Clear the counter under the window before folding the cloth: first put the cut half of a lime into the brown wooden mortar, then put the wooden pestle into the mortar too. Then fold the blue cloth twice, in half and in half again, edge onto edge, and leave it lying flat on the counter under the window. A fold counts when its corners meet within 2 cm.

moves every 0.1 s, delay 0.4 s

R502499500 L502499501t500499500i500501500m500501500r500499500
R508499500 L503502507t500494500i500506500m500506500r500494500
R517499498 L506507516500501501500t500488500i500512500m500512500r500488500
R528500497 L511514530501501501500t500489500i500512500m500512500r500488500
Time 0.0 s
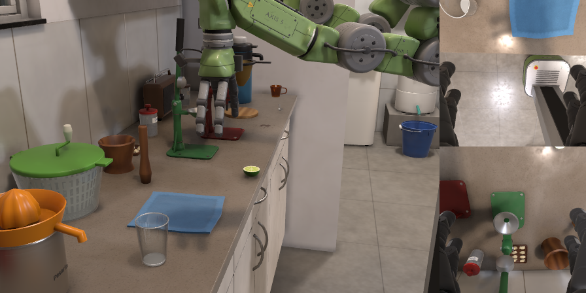C519 R494554626500600500476500403126t518426647i518574647m482574647r482426647e568513615 L496563494500600500525500597126t518574647i518426647m482426647r482574647e568528505

R535499497 L516520544501502502500t500491500i500511500m500511500r500489500
R536499497 L518524553501502502500t500494500i500511500m500511500r500489500
R530499498 L519526556501503502500t500495500i500511500m500511500r500489500
R520500498 L518527557502503501500t500495500i500511500m500511500r500489500
L516528556502502501500t500493500i500511500m500511500r500489500
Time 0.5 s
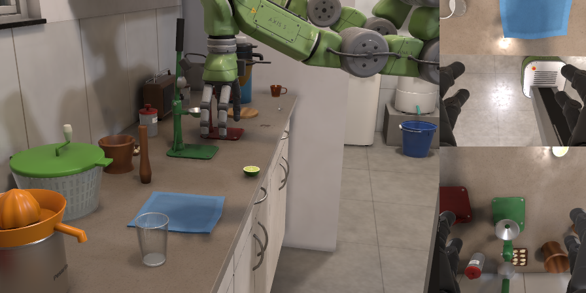C519 R501554624500600500476500403126t518426647i518574647m482574647r482426647e573515614 L499568503499600501525499597108t518562647i518438647m482438647r482562647e571531507

Re499498500 L516528556502502501500t500492500i500511500m500511500r500490500e512528511
L516528555502502502500t500492500i500505500m500505500r500495500
L517527555503503502500t500491500i500504500m500504500r500496500
L519526555503503502500t500491500
L519526555502502502500t500497500i500511499m500511499r500489499
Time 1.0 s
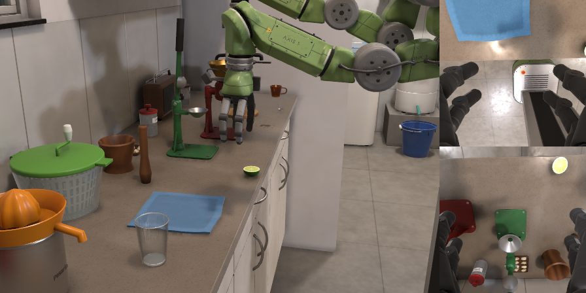C519 R512554623500600500476500403126t518426647i518574647m482574647r482426647e584516613 L509583534496600502530499595079t518551647i518456647m482456647r482544647e583543516

L519527556502502502500t500501500i500501500m500501500r500499500
L517526555502503502500t500499500i500501500m500501500r500499500
Re498499500 L516526553502503502500i500496500m500496500r500504500e498512515
Re499498500 L513522545502502501500e497511514
L510516533502501501500
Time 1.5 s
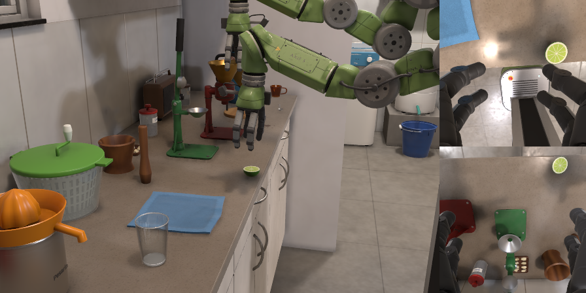C519 R512554623500600500476500403126t518426647i518574647m482574647r482426647e584516613 L517597563493600505534498594062t518542647i518464646m482464646r482536646e587551521

L507508519
L504502507
hold
L500500499
hold
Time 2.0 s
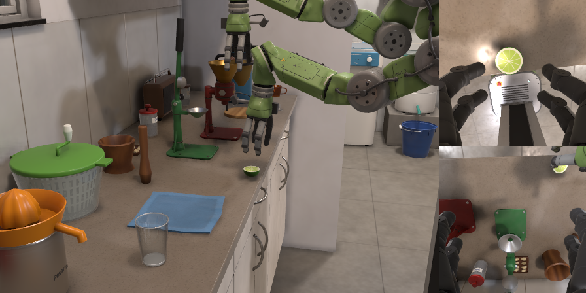C519 R511554624500600500476500403126t518426647i518574647m482574647r482426647e584515613 L523607583491599507537497593064t518541647i518460647m482460647r482540647e586555527

Li500501500m500501500r500499500
L498503498499500499500t500495500i500505500m500505500r500495500
L494509497497499496500
L491518496496498494500t500495500i500505500m500505500r500495500
L489526496495497494500i500502500m500502500r500498500
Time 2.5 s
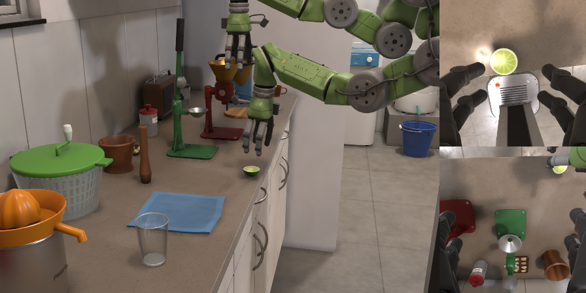C519 R511554623500600500476500403126t518426647i518574647m482574647r482426647e584516613 L523607583491599508537496593064t518541647i518460647m482460647r482540647e586555527

L493529496496498495500t500494499i500508499m500508499r500492499
L497524498t500497500i500502500m500502500r500497500
Re495511501 L500519499t500493500i500507500m500507500r500493500e498502501
L502515499t500489500i500510500m500510500r500490500
L502510499t500488500i500512500m500512500r500488500
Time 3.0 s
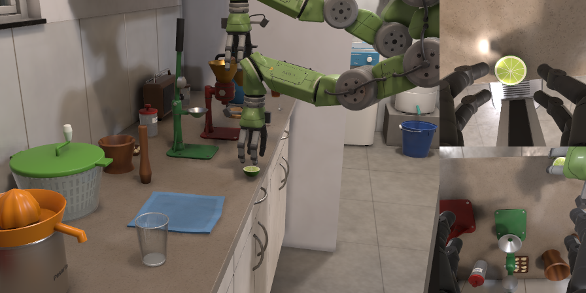C519 R511554623500600500476500403126t518426647i518574647m482574647r482426647e584516613 L519618582500600500534500594052t518534647i518466646m482466646r482534646e579555532

Lt500487500i500512500m500512500r500488500
Lt500499499i500501499m500502499r500498499
Lt500497498i500506498m500507498r500494498
Lt500495497i500510496m500511496r500490496
Li500509497m500510497r500490497
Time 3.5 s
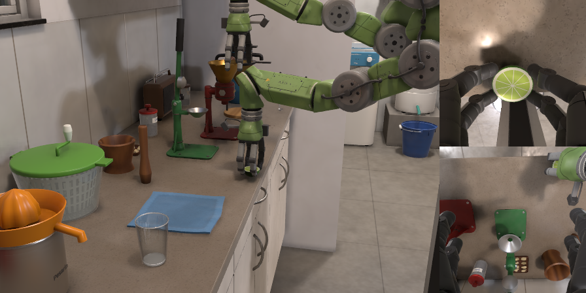C519 R512554623500600500476500403126t518426647i518574647m482574647r482426647e583518613 L519625582500600500534500594030t518523647i518476647m482475647r482525647e579556532

hold
Li500507498
hold
hold
hold
hold
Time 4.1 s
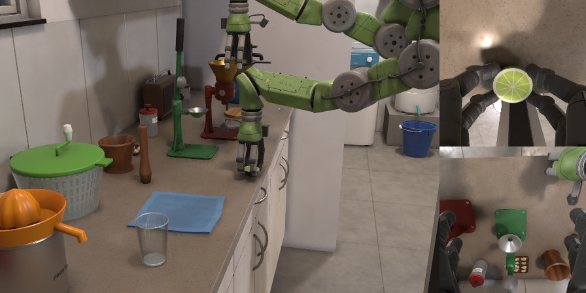C519 R511554623500600500476500403126t518426647i518574647m482574647r482426647e583518613 L519625582500600500534500594027t519522646i518478646m482476646r482524646e579556532

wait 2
L502489499
L501478499500500501500
L495467501500499503500
L486461502501499505500
L472461504502499508500
L460465505503498511500
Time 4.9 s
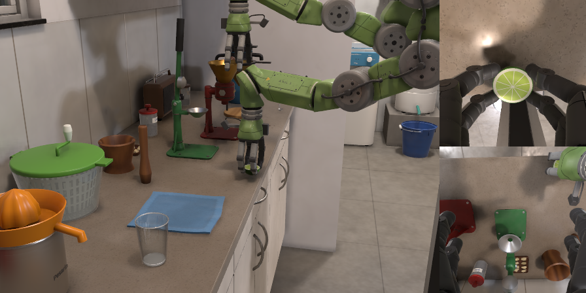C519 R511554623500600500476500403126t518426647i518574647m482574647r482426647e583518613 L519621582500600500534500594027t519522646i518478646m482476646r482524646e579555532

L453466507504498513500
L453466507504498514500
L453466506504498514500
L454467506503499514500
L454466507504499515500
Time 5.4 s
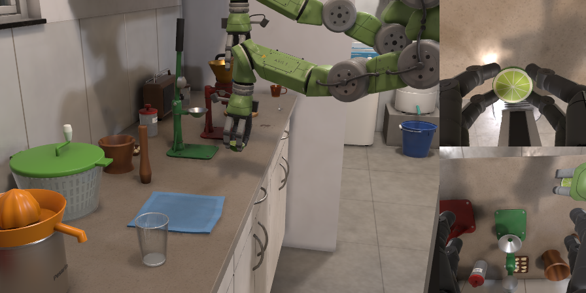C519 R512554623500600500476500403126t518426647i518574647m482574647r482426647e583518613 L506604584487599504531501595027t519522646i518478646m482476646r482524646e576550534

L454467507504498515500
L454467506504498515500
L453466507504498515500
L453467507504498515500
L453467507504498515500
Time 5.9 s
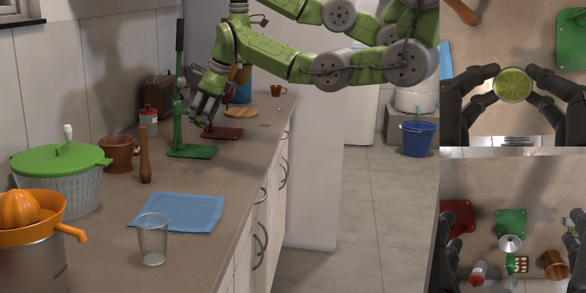C519 R511554623500600500476500403126t518426647i518574647m482574647r482426647e583518613 L481587588464593510529501596027t519522646i518478646m482476646r482524646e567545538

L454467506504499515500
L454467506504499515500
L454467506504499515500
L454468507504498514500
L456468507504498514500
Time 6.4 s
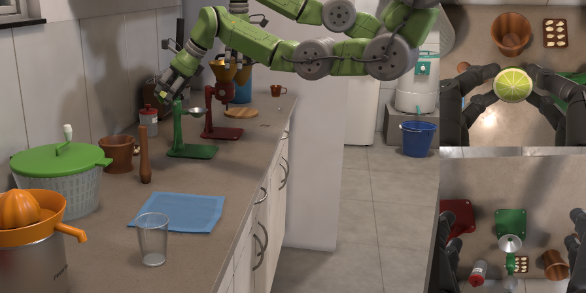C519 R511554624500600500476500403126t518426647i518574647m482574647r482426647e584518613 L453569593440579514525501597027t519522646i518478646m482476646r482524646e554537543

L459470507504499514500
L468477505503499511500
L478484503502499508500
L490491501
hold
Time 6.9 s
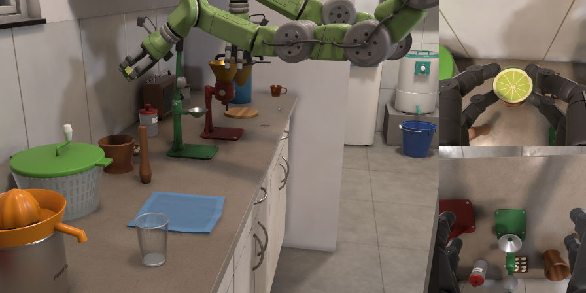C519 R511554623500600500476500403126t518426647i518574647m482574647r482426647e584518613 L429552596423562517522500598027t519521646i518478646m482476646r482524646e543527547

hold
hold
hold
hold
L502500499
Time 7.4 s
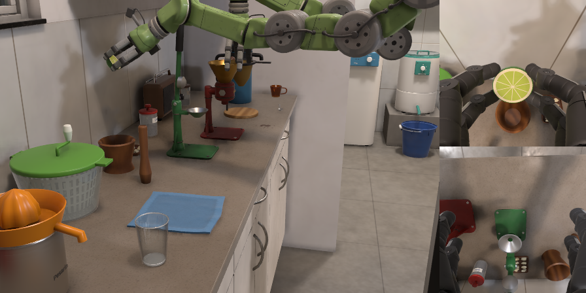C519 R511554623500600500476500403126t518426647i518574647m482574647r482426647e584518613 L422548598419556517521500598027t519521646i518478646m482476646r482524646e540523548

hold
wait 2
R502501499 L502500499
R502505500 L502505499
R501511500e497512501 L502511499e498516500
R501517500e497519501 L502517499e497524500
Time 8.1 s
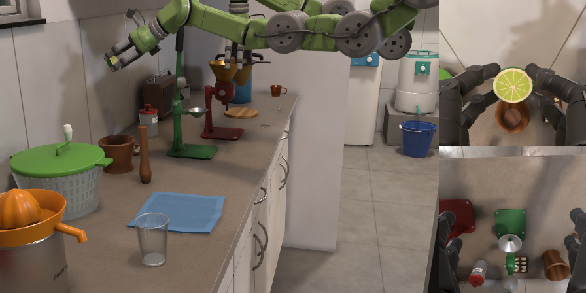C519 R511554623500600500476500403126t518426647i518574647m482574647r482426647e584518613 L422548598419556517521500598027t519521646i518478646m482476646r482524646e540524548

R501523499e497525500 L501523499e498526500
R501526499e498527500 L500526499e498524500
R501530499e498530500 L501529498e499525500
R502528499e498529500 L502526499e499524500
R502524499e498525501 L503524499e499522500
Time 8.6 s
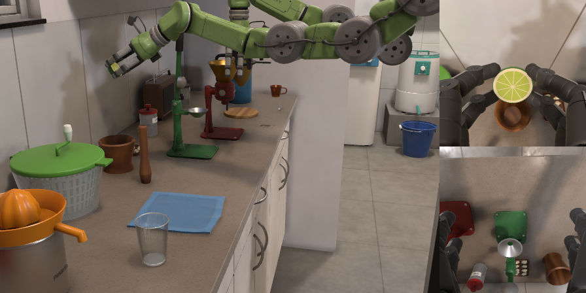C519 R512561624500600500476500403126t518426647i518574647m482574647r482426647e584525613 L423555598419556517521500598027t519521646i518478646m482476646r482524646e540532548

R502520499e498521500 L502520499e499520500
R501520499e498521501 L502519499e498519500
R501521499e497522501 L501520499e498519500
R501521500e498523501 L501522499e498520500
R501520500e498522501 L501521499e498520500
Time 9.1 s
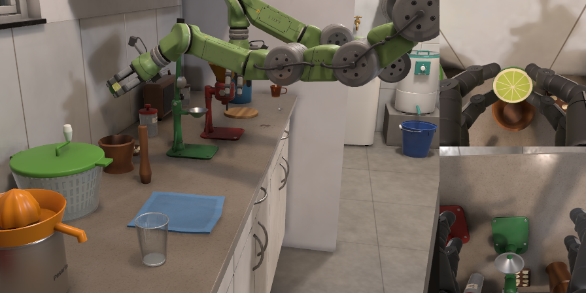C519 R512575624500600500476500403126t518426647i518574647m482574647r482426647e584539613 L423569597419556517521500598027t519521646i518478646m482476646r482524646e540545548

R501521499e498522500 L502521499e499520500
R502520499e498521500 L502519499i501506499m501509497r501490497e499519500
R502519499e498521500 L502519499e498518500
R502519500e498520501 L502518499e498518500
R501519500e498520501 L502519499e498518500
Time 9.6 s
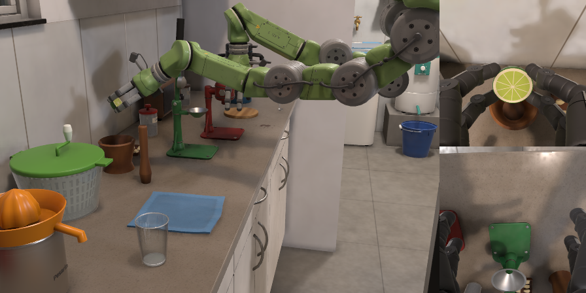C519 R511586624500600500476500403126t518426647i518574647m482574647r482426647e584550613 L422580597419556517521500598027t519521646i518478646m482476646r482524646e540556548

R501517499e498518501 L501516500e498517500
R501511499e497514500 L501511500e498514501
R501505499 L501504499
hold
R502499499
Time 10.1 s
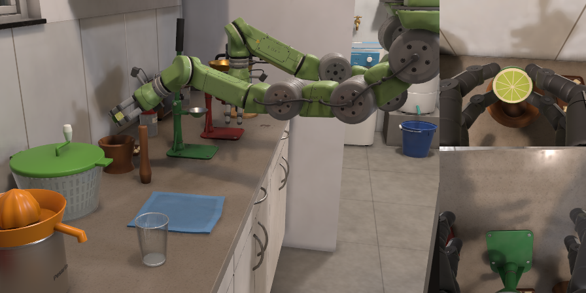C519 R512597624500600500476500403126t518426647i518574647m482574647r482426647e584560613 L423591597419556517521500598027t519521646i518478646m482476646r482523646e540567548

hold
hold
L497506503t499496499i501507498m501510497r501491497
L493513506
L492518506
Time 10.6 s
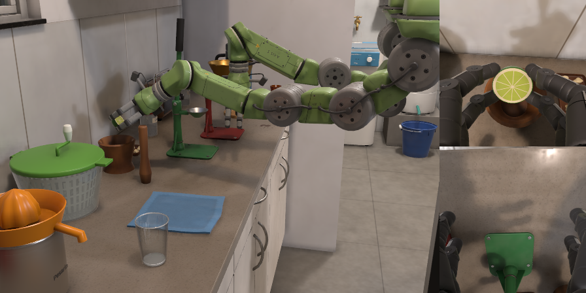C519 R512598623500600500476500403126t518426647i518574647m482574647r482426647e584562613 L423592597419556517521500598027t519521646i518478646m482476646r482523646e540569548

L493519503
L495517501
L497512500t500497499i501505498m501507498r501493498
L499507499t500499500i500502500m500502500r500498500
L501501499t500501500i500499500m500499500r500501500
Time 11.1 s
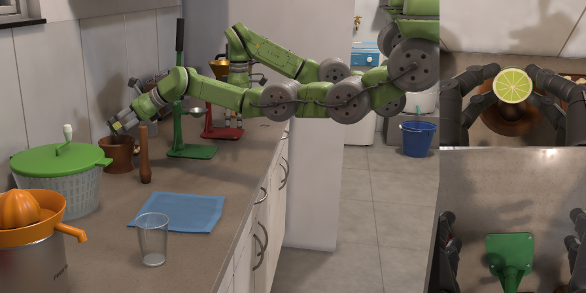C519 R512598624500600500476500403126t518426647i518574647m482574647r482426647e584562613 L419599600419556517521500598027t518521646i518478646m482477646r482523646e537565550

Lt500501500i500499500m500499500r500501500
Lt500502500i500498500m500498500r500502500
Lt500502500i500497500m500498500r500502500
Lt500506500i500495500m500495500r500505500
Li500495500
Lr500504500
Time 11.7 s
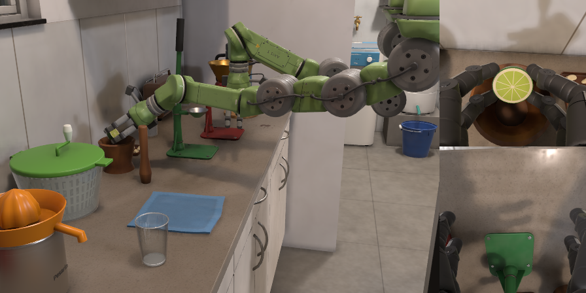C519 R512598624500600500476500403126t518426647i518574647m482574647r482426647e584562613 L417602600419556517521500598030t518523647i518477646m482475646r482525646e536563551

Lm500499500r500501500
Lm500501500r500499500
Lm500501500
hold
hold
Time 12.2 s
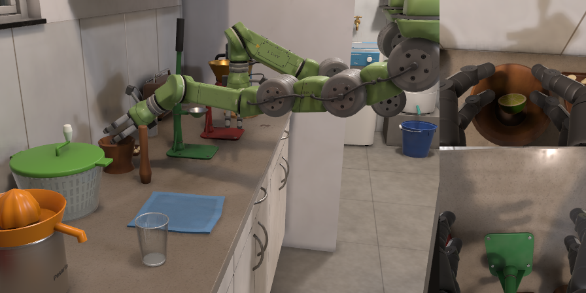C519 R512598624500600500476500403126t518426647i518574647m482574647r482426647e584562613 L418602600419556517521500598042t518529647i518471646m482470646r482530646e536563551

hold
hold
L503498498
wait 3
L506488498500501500500
L510478496500501499500t500502500i500498500m500499500r500502500
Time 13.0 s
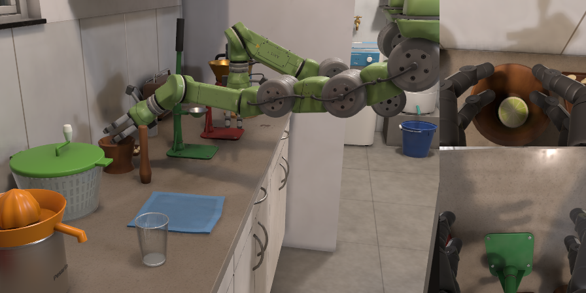C519 R512598624500600500476500403126t518426647i518574647m482574647r482426647e584562613 L418602600419556517521500598042t518529647i518471646m482470646r482529646e536564550

L516466491499501496500
L520460485498502492500
L523454476496503485500m500499500
L524456469494504479500
L525462464493505475500
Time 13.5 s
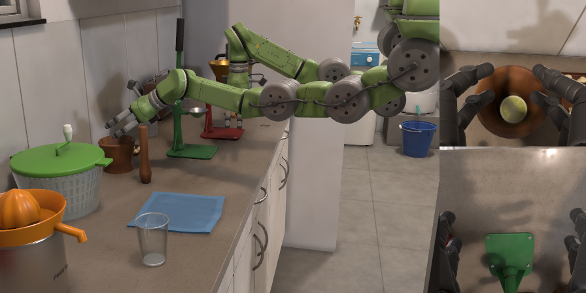C519 R512598624500600500476500403126t518426647i518574647m482574647r482426647e584562613 L421595599420558518522500598045t518531647i518470646m482470646r482530646e538566549

L527475463493505473500
L528490462492505473500
L527502463492505474500e484468488
L523508470494504478500e484482491
L517507479496503484500e487487494
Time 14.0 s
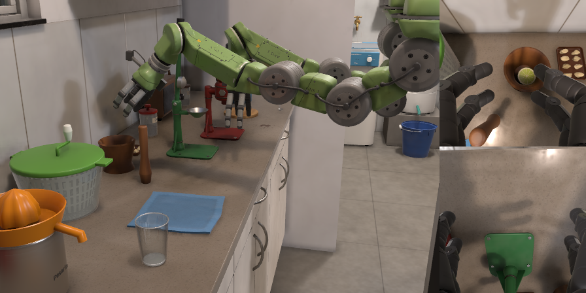C519 R512598623500600500476500403126t518426647i518574647m482574647r482426647e584562613 L433577584446582516529501596046t518531647i518469646m482469646r482531646e535549543

L510504488498501491500
hold
L503500498499500499500
hold
hold
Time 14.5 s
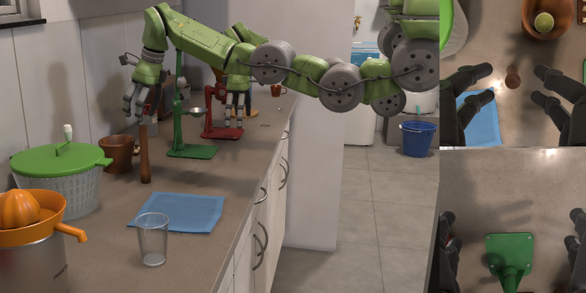C519 R511598623500600500476500403126t518426647i518574647m482574647r482426647e584562613 L443579571475596510535500594046t518531647i518469646m482469646r482531646e529539539

hold
hold
hold
L502500500
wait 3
L502509500t500495500i500505500m500505500r500496500
L502519501
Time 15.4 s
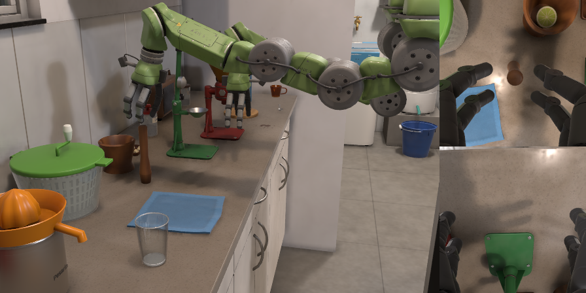C519 R512598623500600500476500403126t518426647i518574647m482574647r482426647e584562613 L443580571476597509535500594046t518531647i518469646m482469646r482531646e529539539

L503528501t500495500r500496500
L503530502500499500500t500495500i500504500m500505500r500496500
L502527501t500495500i500504500m500504500r500496500
L502520500t500495500i500504500m500504500r500496500
L502510499t500495500i500504500m500504500r500496500
Lt500495500i500504500m500504500r500496500
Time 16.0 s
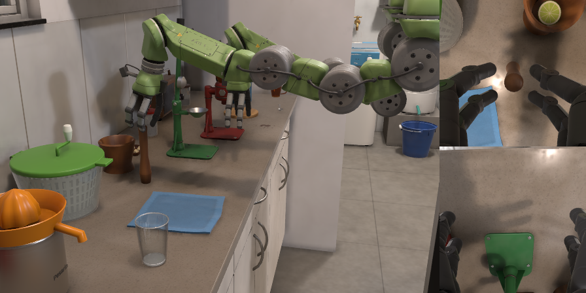C519 R512598623500600500476500403126t518426647i518574647m482574647r482426647e584562613 L444590571476597509535500594035t518525647i518474646m482474646r482527646e530546539

Lt500495500i500504500m500504500r500496500
L502499500t500495500i500504500m500504500r500496500
Lt500495500i500504500m500504500r500496500
Lt500495500i500504500m500504500r500496500
Lt500495500i500504500m500504500r500496500
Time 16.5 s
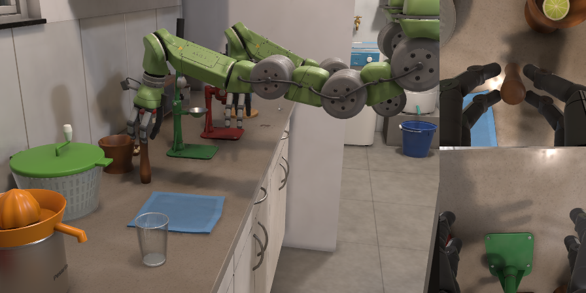C519 R512598623500600500476500403126t518426647i518574647m482574647r482426647e584562613 L444595571476597509535500594021t518517647i518480646m482480646r482521646e530549539

L502499499t500495500i500504500m500504500r500496500
Lt500495500i500504500m500504500r500496500
Lt500495500i500504500m500504500r500496500
Lt500496500i500504500m500504500r500496500
Li500504500m500505500r500496500
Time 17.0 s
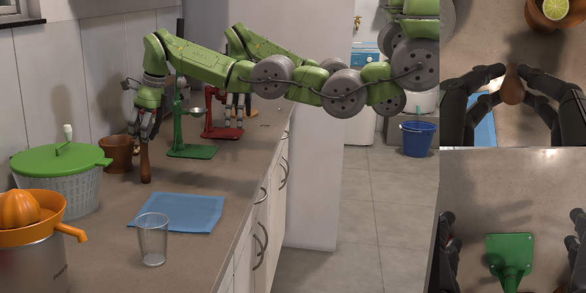C519 R512598623500600500476500403126t518426647i518574647m482574647r482426647e584562613 L444595572476597509535500594008t518510647i518485646m482486646r482515646e530549539

Li500504500m500499500r500496500
Li500505500m500499500r500496500
L502497499i500505500r500496500
L502488499i500505500r500496500
L502475500501500502500t500495498i500506497m500506498r500495498
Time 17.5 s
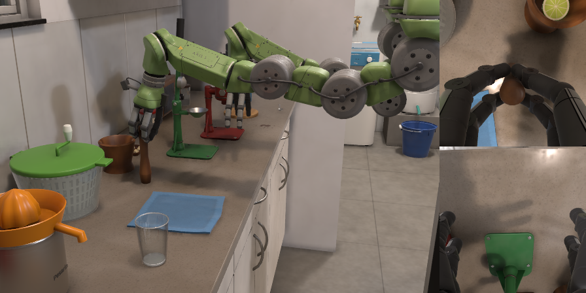C519 R512598623500600500476500403126t518426647i518574647m482574647r482426647e584562613 L444595572476597509535500594000t518505647i518490647m482490647r482510646e530549539

L502460502504501509500t500487494i500517491m500518492r500485492e507503498
L503450504507501517500t500480489i500527484m500527486r500476486
L504446505509501522500t500479487i500529482m500527484r500475484
L503448510510502525500t500480488r500476485
L501470522510504525500m500525485
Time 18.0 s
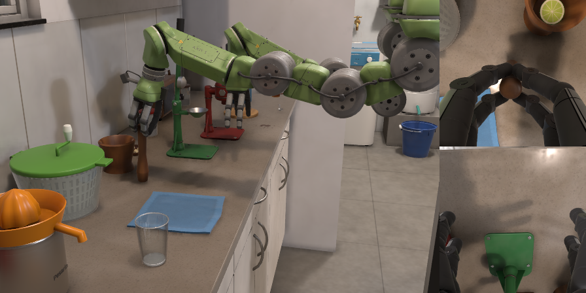C519 R511598623500600500476500403126t518426647i518574647m482574647r482426647e584562613 L443586572471595511535500594000t518505647i518493647m482492646r482505645e531548539

L498492534509505522500
L497507534506505517500
L497511527504504511500
L499507514
L501503504501500502500
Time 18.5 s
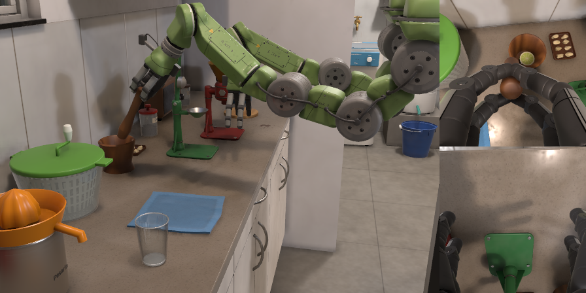C519 R512598623500600500476500403126t518426647i518574647m482574647r482426647e583562613 L443567581438573528540499592000t519503646i518493646m482494645r482504644e541564538

L502499499
hold
hold
hold
L500499500
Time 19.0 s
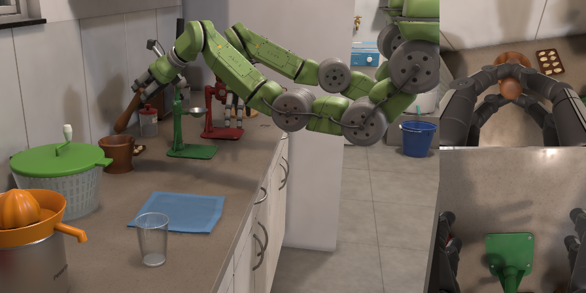C519 R512598623500600500476500403126t518426647i518574647m482574647r482426647e584562613 L442570589432565533543500590000t519503646i518493646m482494645r482504644e544570540

hold
hold
L501499500
hold
hold
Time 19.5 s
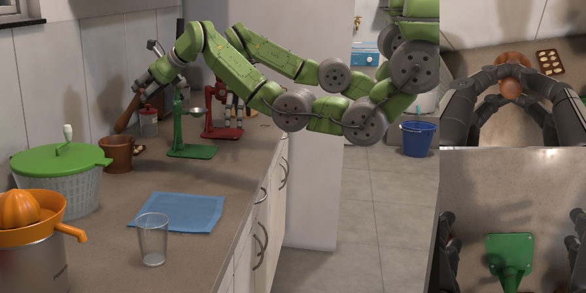C519 R512598624500600500476500403126t518426647i518574647m482574647r482426647e583562613 L441570589432565533543500590000t519503646i518493646m482494645r482504644e544570540

L500507500501500502500
L498516501502500504500
L497523501502500505500
L496523501502500505500
L497524501502500505500
L497522502502500505500
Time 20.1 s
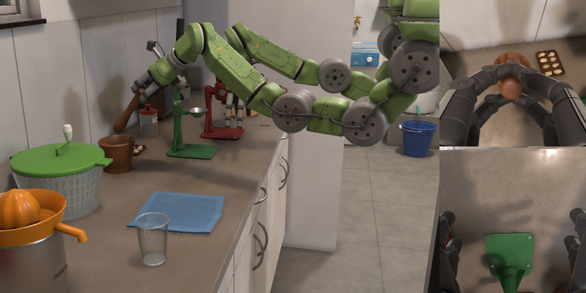C519 R512598624500600500476500403126t518426647i518574647m482574647r482426647e584562613 L441573589430563533543500590000t519503646i518493646m482494645r482504644e545572540

L498518502502500505500
L499514501502500504500
L500513500502500504500
L499511500t500481489i500528483r500477486
L500508500501500502500t500491493i500518489m500515491r500487492
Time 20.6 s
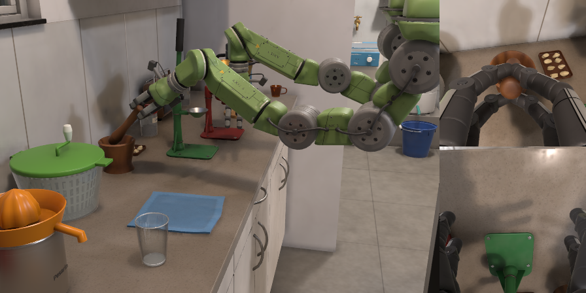C519 R512598623500600500476500403126t518426647i518574647m482574647r482426647e584562613 L438584591425556535543500590000t519503646i518493646m482494645r482504644e548582538

Lt500509499i500497498m500495499r500507500
Lt500520500i500481500m500481501r500521502
Li500479501m500480502r500522502
Lt500516501i500481501m500483502r500519502
Li500491501m500492501r500509501
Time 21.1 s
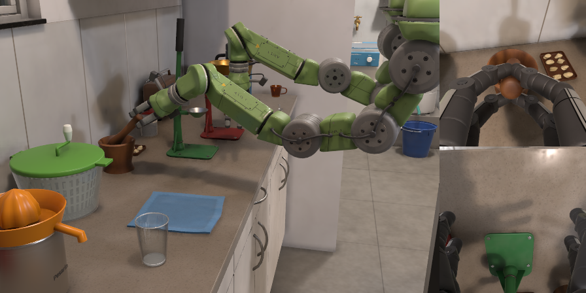C519 R512598623500600500476500403126t518426647i518574647m482574647r482426647e584562613 L437590591423553537543500590000t519505646i518494646m482494645r482504644e550585537

Li500497500r500503500
hold
hold
L509492495e501504499
L517485490499500499500t500498500i500502500m500503500r500498500e506505497
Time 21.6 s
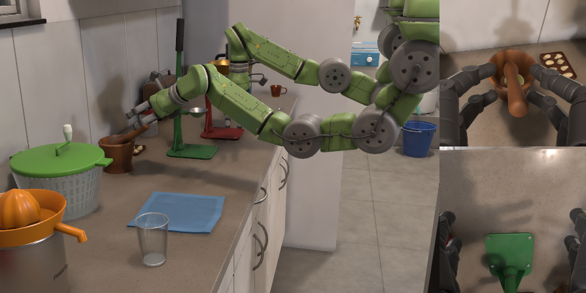C519 R512598623500600500476500403126t518426647i518574647m482574647r482426647e583562613 L437589591423552537543500590038t519527646i518473647m482473646r482527647e550586537

L524484478498499496500i500504499m500504499r500496499e507503492
L526489466497498491500t500491498i500513497m500514497r500487497e505499488
L523503453496497486500t499500500i500501500m500501500r500500501
L518513445494496482500t500493498i500509498m500509498r500491498
L515520441493495479500t500502501i500495502m500495502r500505502
L515520441493495479500r500503501
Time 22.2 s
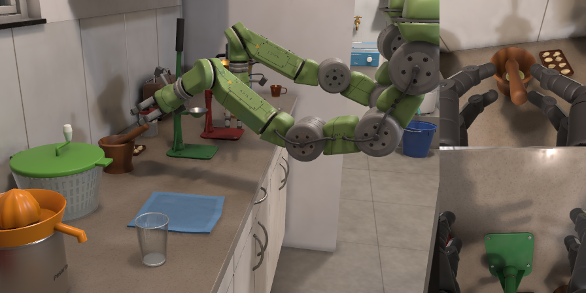C519 R511598624500600500476500403126t518426647i518574647m482574647r482426647e583562613 L443585587424554536543500590036t519526646i518474646m482475646r482526646e552587535

L516520441493495479500
L517520441493495479500
L517520440493495479500
L516520440493495479500m500499500
L516520441493495479500
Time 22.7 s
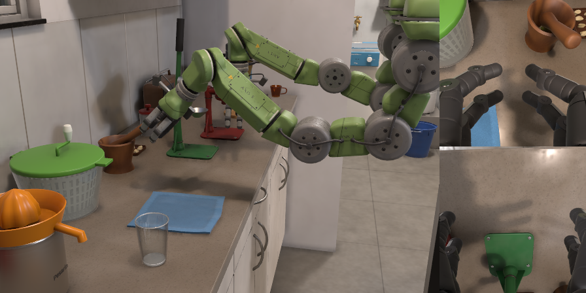C519 R511598623500600500476500403126t518426647i518574647m482574647r482426647e583562613 L453593557444579523535497594029t518523646i518477646m482478647r482522646e552583524

L516520442493495479500e486484481
L515520443494495480500
L514519447494496481500
L512515458495497485500
L509509471496497490500
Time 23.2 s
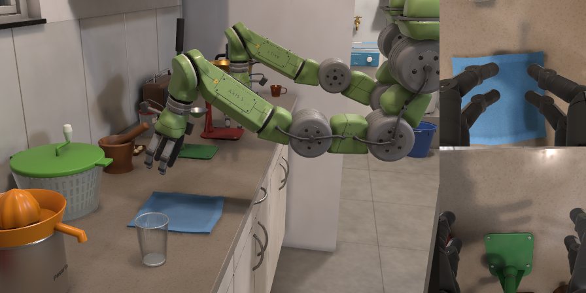C519 R512598623500600500476500403126t518426647i518574647m482574647r482426647e583562613 L462604526474596509526498597031t518523646i518476647m482476647r482524647e547575514

L506504485497498495500
hold
hold
hold
hold
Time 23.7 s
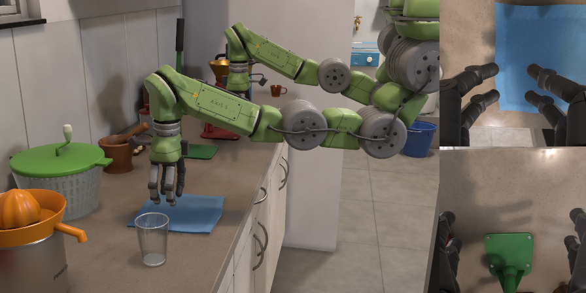C519 R511598623500600500476500403126t518426647i518574647m482574647r482426647e584562613 L467612504500600501519499598031t518523646i518476647m482476647r482524647e542569508

hold
L501508500
L500517500
L500525499
L500526499
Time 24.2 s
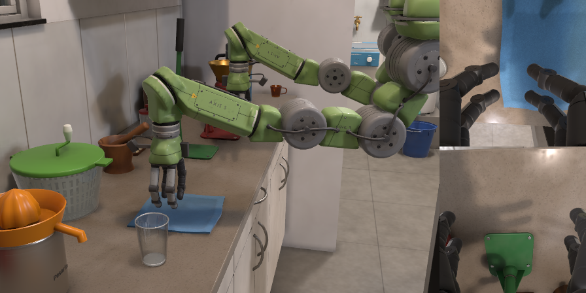C519 R512598623500600500476500403126t518426647i518574647m482574647r482426647e583562613 L467612504500600500519500598031t518523646i518476647m482476647r482524647e542569508

L501522500501500501500
L501515500
L502511500
L501509500
L501506501
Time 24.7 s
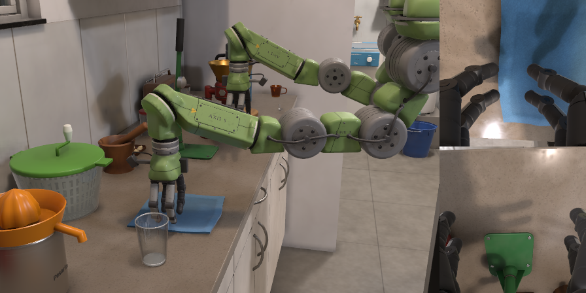C519 R511598623500600500476500403126t518426647i518574647m482574647r482426647e583562613 L467623504500600500519500598031t518523646i518476647m482476647r482524647e543576508

hold
hold
Lt500498501i500503500m500503500r500498501
Lt500496499i500507498m500507498r500494499
Lt500488496i500518493m500519493r500483494
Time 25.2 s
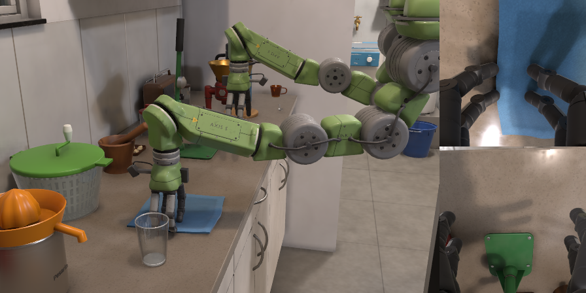C519 R512598623500600500476500403126t518426647i518574647m482574647r482426647e583562613 L467627504499600501519500598031t518523646i518476647m482476647r482523646e543578507

Lt500481493i500527489m500527489r500473489
Lt500488495i500518493m500518493r500482493
Lt500495499i500506499m500508498r500493499
Lt500499501i500501502m500504500r500498501
Lt500499501i500500502m500503500r500499501
Lt500496499i500504500m500506498r500495499
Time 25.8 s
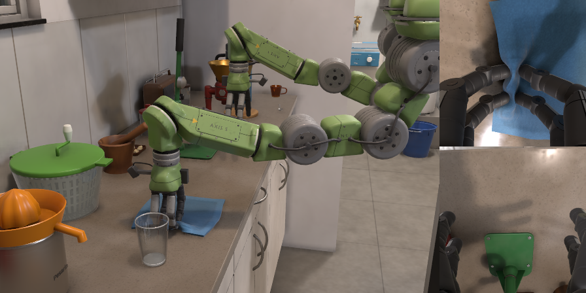C519 R512598623500600500476500403126t518426647i518574647m482574647r482426647e583562613 L467628504500600501519499598003t518511643i518493641m482490642r482508641e543578508

Lt500489496i500513494m500516493r500486494
Lt500485493i500520490m500522489r500479490
Lt500481491i500524486m500527485r500475486
Lt500481490i500525485m500527484r500474485
Lt500481490i500525485m500528484r500474485
Lt500481490i500526485r500473485
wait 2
L502492503
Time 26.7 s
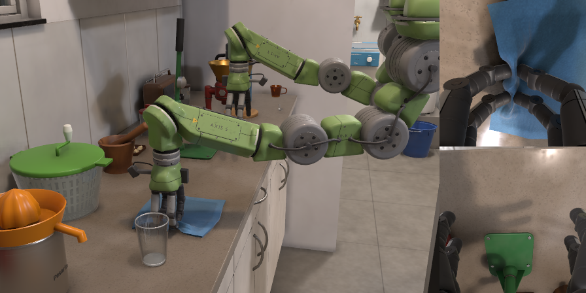C519 R512598623500600500476500403126t518426647i518574647m482574647r482426647e583562613 L467627504499600500519500598001t518510644i518493643m482491644r482508643e543578508

L503482506
L504475512
L505473518
L506475523
L506480525
L506487529
L506494531
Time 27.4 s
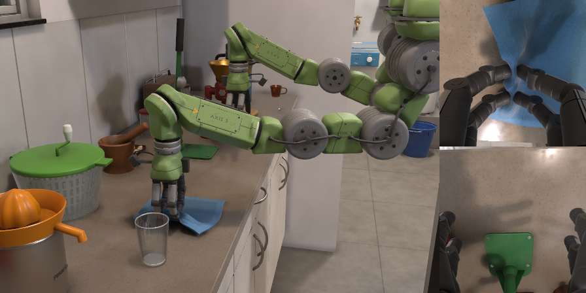C519 R511598623500600500476500403126t518426647i518574647m482574647r482426647e583562613 L467620507499600500519500598001t518510644i518493643m482491644r482508643e544575509

L507502530
L507508527
L506513522
L504512516
L503508509
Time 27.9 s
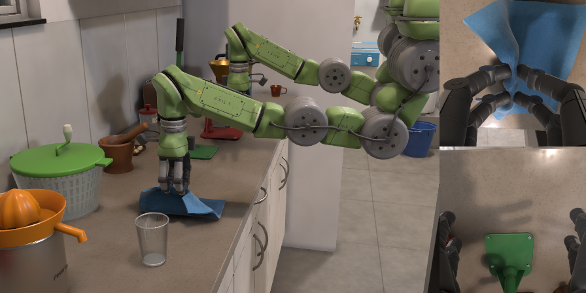C519 R512598623500600500476500403126t518426647i518574647m482574647r482426647e583562613 L470614522499600500519500598001t518510644i518493643m482491644r482508643e546570516

hold
hold
L501499500
hold
hold
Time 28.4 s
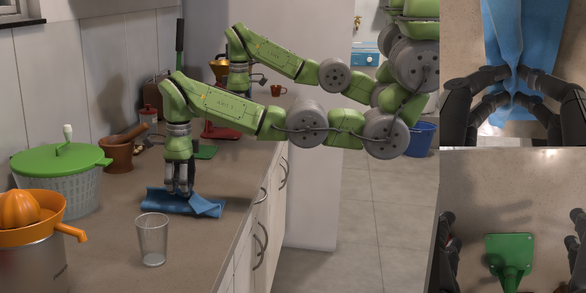C519 R512598623500600500476500403126t518426647i518574647m482574647r482426647e583562613 L472619530500600500519500598001t518510644i518493643m482491644r482508643e547573519

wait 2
L501502505500502500500
L502505510500505500500
L502508510500505500500
L502509507
L502506503t500488494i500517491m500519490r500483491
Lt500503500i500498500m500499499r500501500
Lt500514502i500484503m500485502r500515503
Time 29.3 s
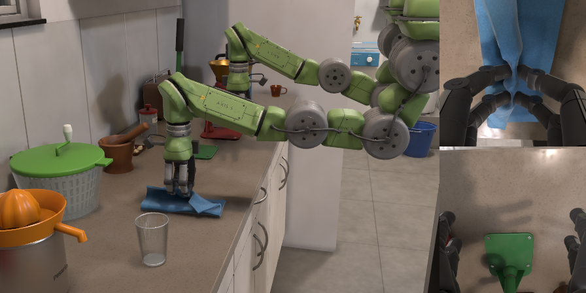C519 R512598623500600500476500403126t518426647i518574647m482574647r482426647e583562613 L472620532500600500524500597001t518510644i518493643m482491644r482508643e547574520

Lt500515502i500481503m500483502r500518503
Lt500513502i500482503m500484502r500517503
Lt500505501i500492501m500493501r500508501
Lt500501500i500498500r500502500
L501499501t500499500i500501500
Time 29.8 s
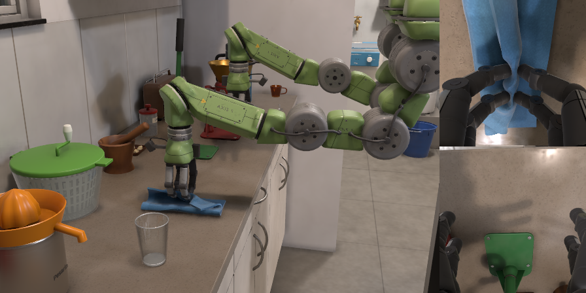C519 R512598623500600500476500403126t518426647i518574647m482574647r482426647e583562613 L472622533500600500524500597016t518518645i518486645m482485645r482514645e547575520

L503498507t500497499i500504499m500504499r500496499
L505498514t500493498i500509498m500509498r500491498
L506497518t500492498i500510497m500511497r500489497
L505498517t500495499i500506499m500507499r500493499
L504498511t500505502i500494502m500494502r500506502
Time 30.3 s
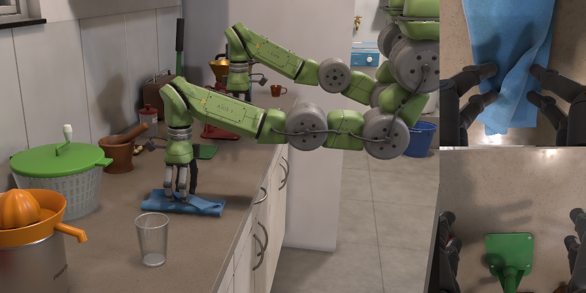C519 R512598623500600500476500403126t518426647i518574647m482574647r482426647e583562613 L472622534500600500524500597035t518526647i518474646m482474646r482525646e548575521

hold
Lr500508502
L501500499t500502500
hold
hold
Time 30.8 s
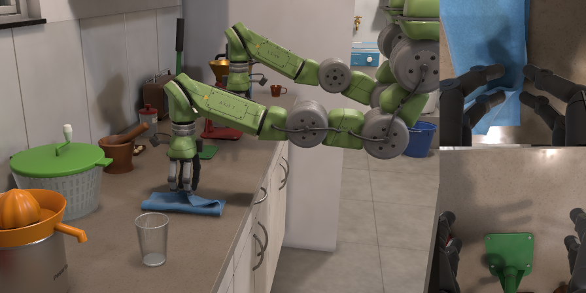C519 R512598623500600500476500403126t518426647i518574647m482574647r482426647e583562613 L474622541500600500524500597025t518521646i518480645m482481646r482519646e549574524

L501488500
L501478499
L501473499
L502476499500501500500
L501485499
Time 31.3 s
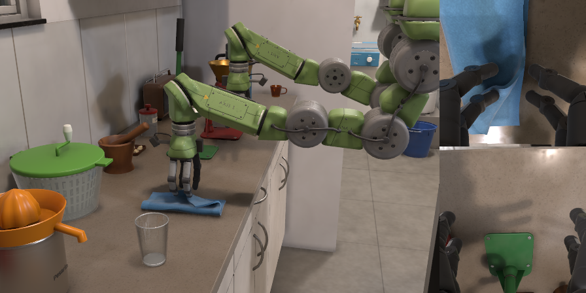C519 R512598623500600500476500403126t518426647i518574647m482574647r482426647e583562613 L474622541500600500524500597033t518525646i518475647m482476647r482525647e548573524

L501494500
hold
hold
hold
hold
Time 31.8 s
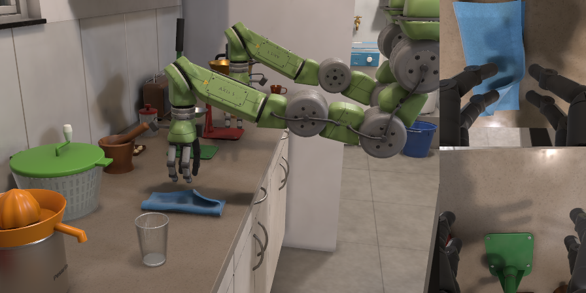C519 R512598623500600500476500403126t518426647i518574647m482574647r482426647e583562613 L474611540499600500525500597033t518525646i518475647m482476647r482525647e548567524

hold
L504499498500505500500t500499500i500501500m500501500r500499500
L506500497499511501500
L509500495499519501500
L512500493499524501500
L513499492499527502500
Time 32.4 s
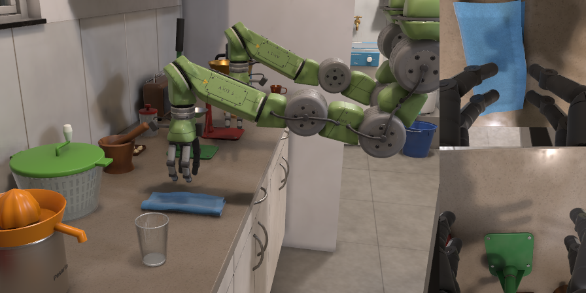C519 R512598623500600500476500403126t518426647i518574647m482574647r482426647e583562613 L474611540500600500525500597033t518525646i518475647m482476647r482525647e548567524

L513500492499527502500e512509496
L513500492499528501500e511506496
L513500492499528501500e512504496
L513500492498528502500e513504496
L513500492498527502500
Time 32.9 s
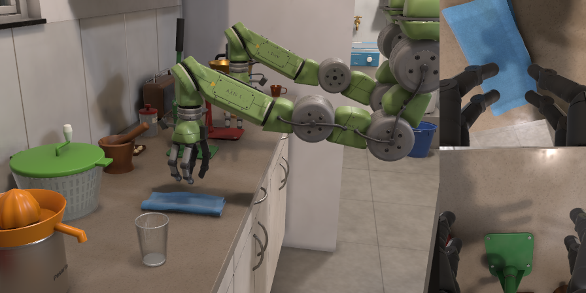C519 R512598623500600500476500403126t518426647i518574647m482574647r482426647e583562613 L479611537497600499560503580032t518524646i518476646m482476647r482524647e554572522

L513500492499528501500
L513500492499528501500
L513500492499528501500
L513500492498527502500
R501499500 L513500492498527502500
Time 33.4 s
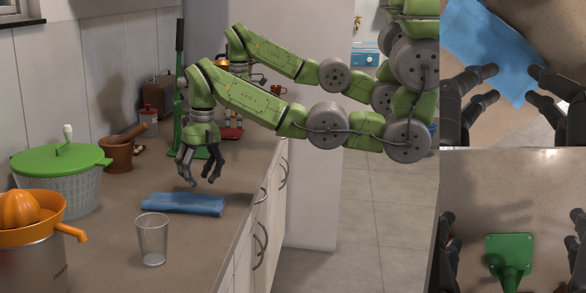C519 R512598623500600500476500403126t518426647i518574647m482574647r482426647e583562613 L485612533493600499591507542032t518524646i518476646m482476647r482524647e561575519

L512500492499526501500
L510500494499521500500
L507500496499514500500
L504500498500508500500
L502499499500503500500
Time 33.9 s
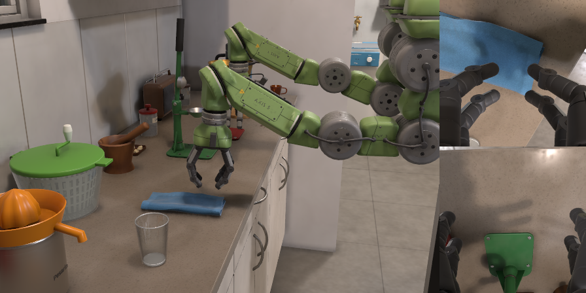C519 R512598623500600500476500403126t518426647i518574647m482574647r482426647e583562613 L491612529490599501599510494032t518524646i518476646m482476647r482524647e568580517

hold
hold
L502508503500498500500
L502517504500497500500
L502525504e504514501
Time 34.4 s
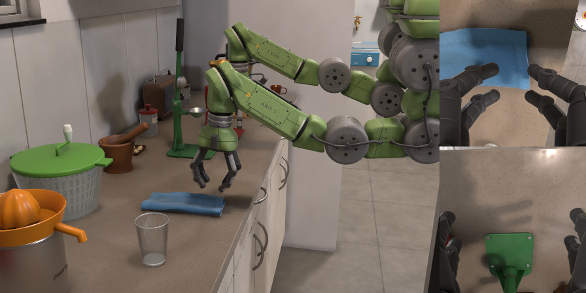C519 R512598623500600500476500403126t518426647i518574647m482574647r482426647e583562613 L493612527490599502596510475032t518524646i518476646m482476647r482524647e569581516

L502526502500499501500e505512500
L502522501e506510499
L502516500
L501512500
L501510500
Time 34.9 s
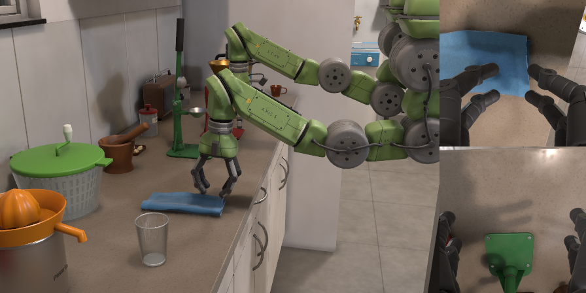C519 R512598623500600500476500403126t518426647i518574647m482574647r482426647e583562613 L493618528490599502597510478032t518524646i518476646m482476647r482524647e570585516

L501506500r500501500
hold
Lt500499500i500501500m500502500r500501501
Lt500491497i500513496m500513496r500489497
Lt500483494i500524491m500524491r500478493
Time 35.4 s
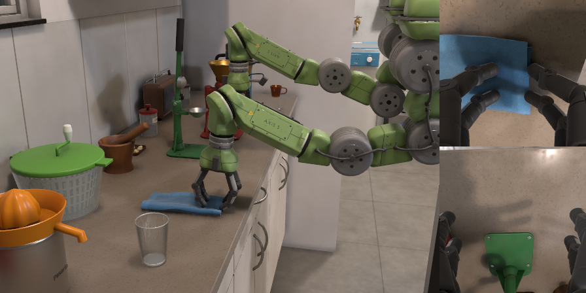C519 R512598623500600500476500403126t518426647i518574647m482574647r482426647e583562613 L493626529489599502597511478031t518524646i518476646m482477647r482523646e572589516

Lt500479492i500530487m500530487r500472489
Lt500487496i500518493m500519493r500483494
Lt500495499i500509498m500510497r500490497
Lt500498500i500505499m500506499r500494499
Lt500499501i500503500m500504500r500496500
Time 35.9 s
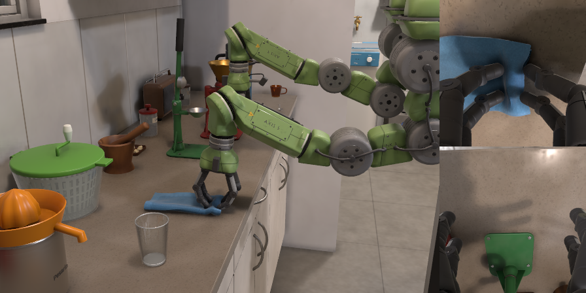C519 R512598623500600500476500403126t518426647i518574647m482574647r482426647e583562613 L493627529489599502597511478013t518516644i518486643m482487644r482513643e572589516

Lt500500501i500501500m500502500r500498500
Lt500495499i500508497m500510497r500491497
Lt500487495i500518492m500519492r500482492
Lt500482491i500526486m500527486r500474486
Lt500481490i500528484m500528484r500472484
Lm500528484r500471484
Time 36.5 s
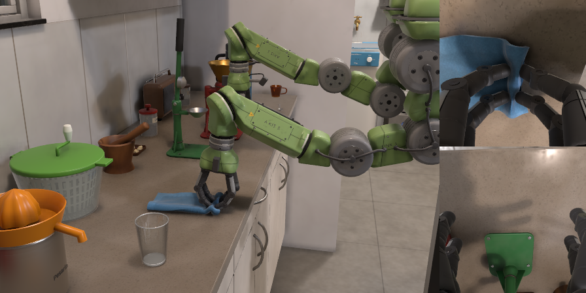C519 R512598623500600500476500403126t518426647i518574647m482574647r482426647e583562613 L493627529489599502597511478007t518512645i518489644m482489644r482511644e572589516

Li500528484
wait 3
L498493500500500496500
L495482501499500493500
L489472502499500492500t500481490i500528483
L485469504499500494500
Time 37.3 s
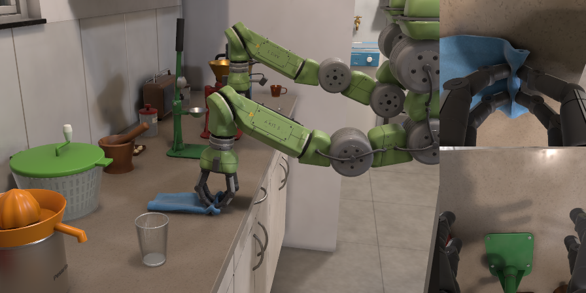C519 R512598623500600500476500403126t518426647i518574647m482574647r482426647e583562613 L493627529489599502597511478003t518510644i518491644m482491644r482510644e572589516

L479471505
L475477506500500499500
L471485506m500528483
L468493506
L469502506r500471483e471486505
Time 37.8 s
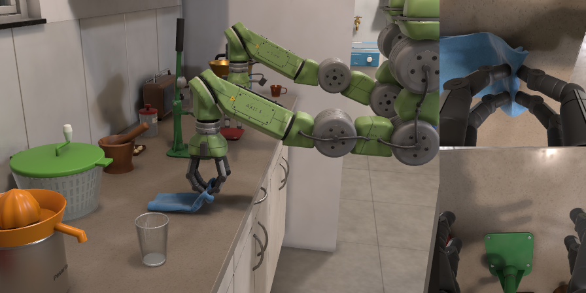C519 R511598623500600500476500403126t518426647i518574647m482574647r482426647e583562613 L487615530500600500598500478002t518510644i518491644m482491644r482509644e560575518

L471507507
L476510506
L481511504
L489507502
L497503501
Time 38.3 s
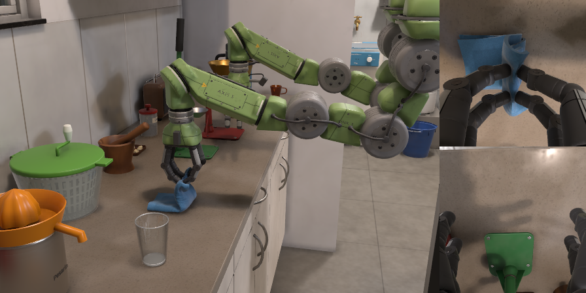C519 R511598623500600500476500403126t518426647i518574647m482574647r482426647e583562613 L472612533501600500598499479002t518510644i518491644m482491644r482509644e548568520

hold
hold
hold
hold
L502500499500501500500
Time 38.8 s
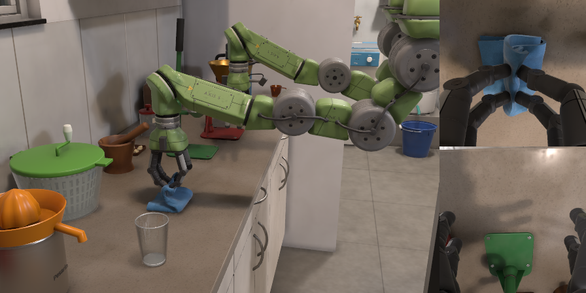C519 R512598623500600500476500403126t518426647i518574647m482574647r482426647e584562613 L465616535500600500598500478002t518510644i518491644m482491644r482509644e541566522

L503501498t501482491i500528484m500528484r500472484
L503501498500501500500t501489494i500519490m500519490r500481490
Lt501504500i500500499m500500499r500500499
L502499500t500514502i500486502m500486502r500514502
Lt500515502i500483502m500483502r500516502
Lt500513502i500483502m500483502r500516502
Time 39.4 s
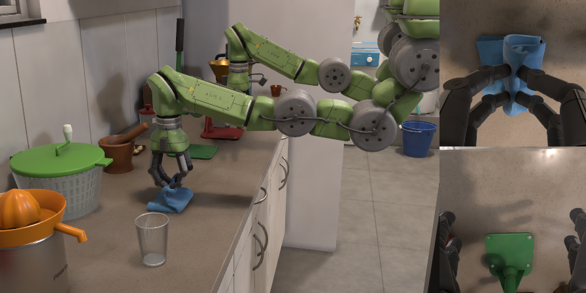C519 R511598623500600500476500403126t518426647i518574647m482574647r482426647e583562613 L466616534500600500597500478003t518510644i518491644m482491644r482509644e541567521

Lt500505501i500492501m500492501r500508501
Lt500500501i500498500m500498500r500502500
L500499500i500501500m500501500r500499500
L492498499t500499500
L483497498
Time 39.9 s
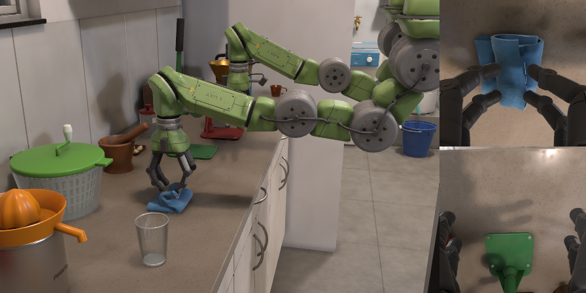C519 R512598623500600500476500403126t518426647i518574647m482574647r482426647e583562613 L466616534500600500597500477032t518525646i518477646m482476646r482524646e541567521

L476498497
L474501495
L480506495
L488510496
L496513498
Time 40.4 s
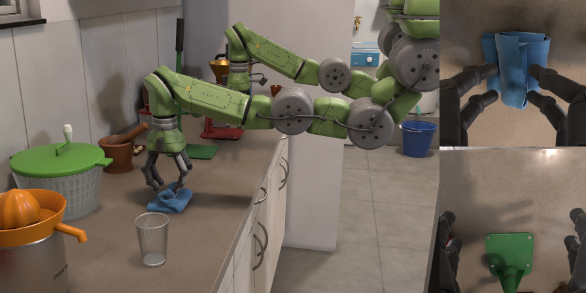C519 R512598623500600500476500403126t518426647i518574647m482574647r482426647e583562613 L461616534500600500597500477034t518525647i518475646m482474646r482525647e535563522

L500512499
L502508500
hold
hold
hold
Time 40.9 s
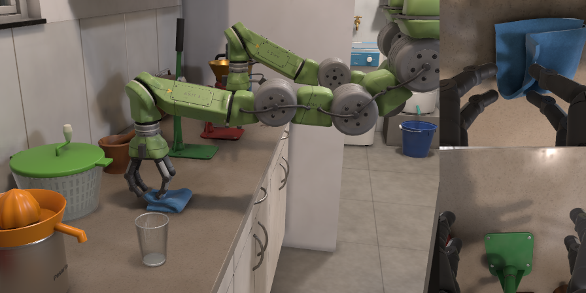C519 R511598623500600500476500403126t518426647i518574647m482574647r482426647e584562613 L453621532501600500597499477034t518525647i518475646m482475646r482525647e530561521

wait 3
Lt500501500
L502499500
hold
hold
L504489500
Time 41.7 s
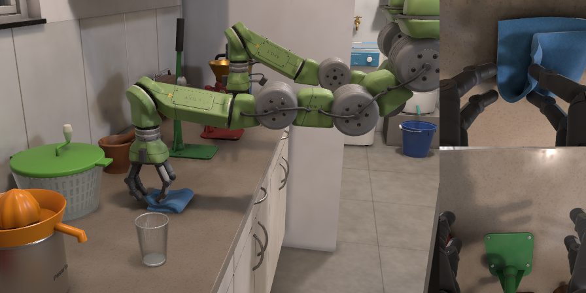C519 R512598623500600500476500403126t518426647i518574647m482574647r482426647e584562613 L453622532500600500597500477034t518525646i518475646m482475646r482525647e530562521

L506478500t500505500i500497500m500497500r500503500
L508469500t500510500i500491500m500491500r500509500
L513467500t500514500i500486500m500486500r500514500
L523464498t500516500i500483500m500483500r500517500
L533462496t500514500i500484500m500484500r500516500
L540461494e526496496
L540463494
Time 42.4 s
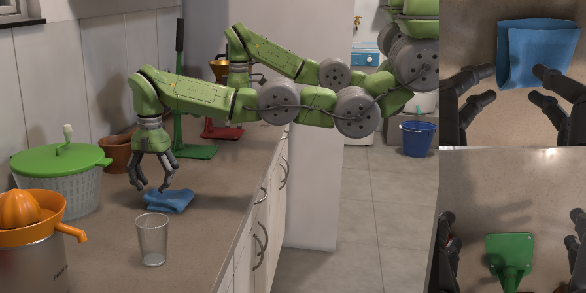C519 R511598623500600500476500403126t518426647i518574647m482574647r482426647e584562613 L455613532500600500597500477045t518532646i518470647m482470646r482530647e531560521

L532471494m500498500r500502500
L523479496
L512489498
hold
hold
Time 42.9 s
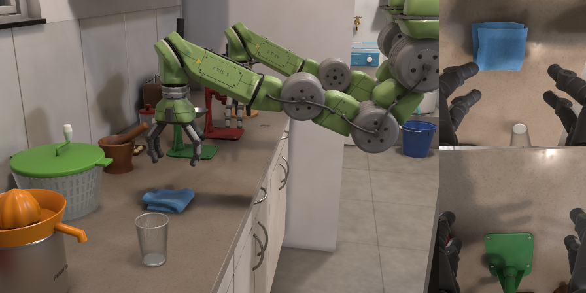C519 R512598623500600500476500403126t518426647i518574647m482574647r482426647e583562613 L473594529498600500597502477079t518548647i518452647m482452646r482548647e547555519

L502500500
hold
hold
hold
hold
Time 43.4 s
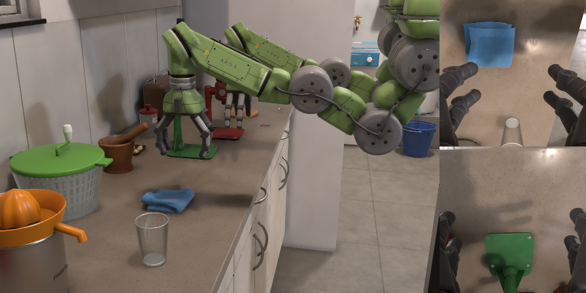C519 R511598623500600500476500403126t518426647i518574647m482574647r482426647e583562613 L475591529500600500597500477080t518548647i518452647m482452646r482548647e549552518

hold
hold
hold
hold
hold
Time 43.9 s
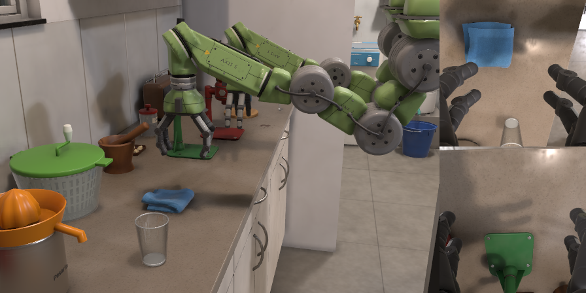C519 R512598623500600500476500403126t518426647i518574647m482574647r482426647e583562613 L476591529500600500597500477080t518548647i518452647m482452646r482548647e549552518

hold
hold
hold
L501499500
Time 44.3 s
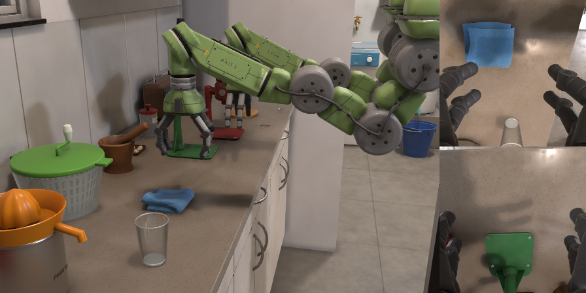C519 R512598623500600500476500403126t518426647i518574647m482574647r482426647e583562613 L476591529500600500597500477080t518548647i518452647m482452646r482548647e549552518

done
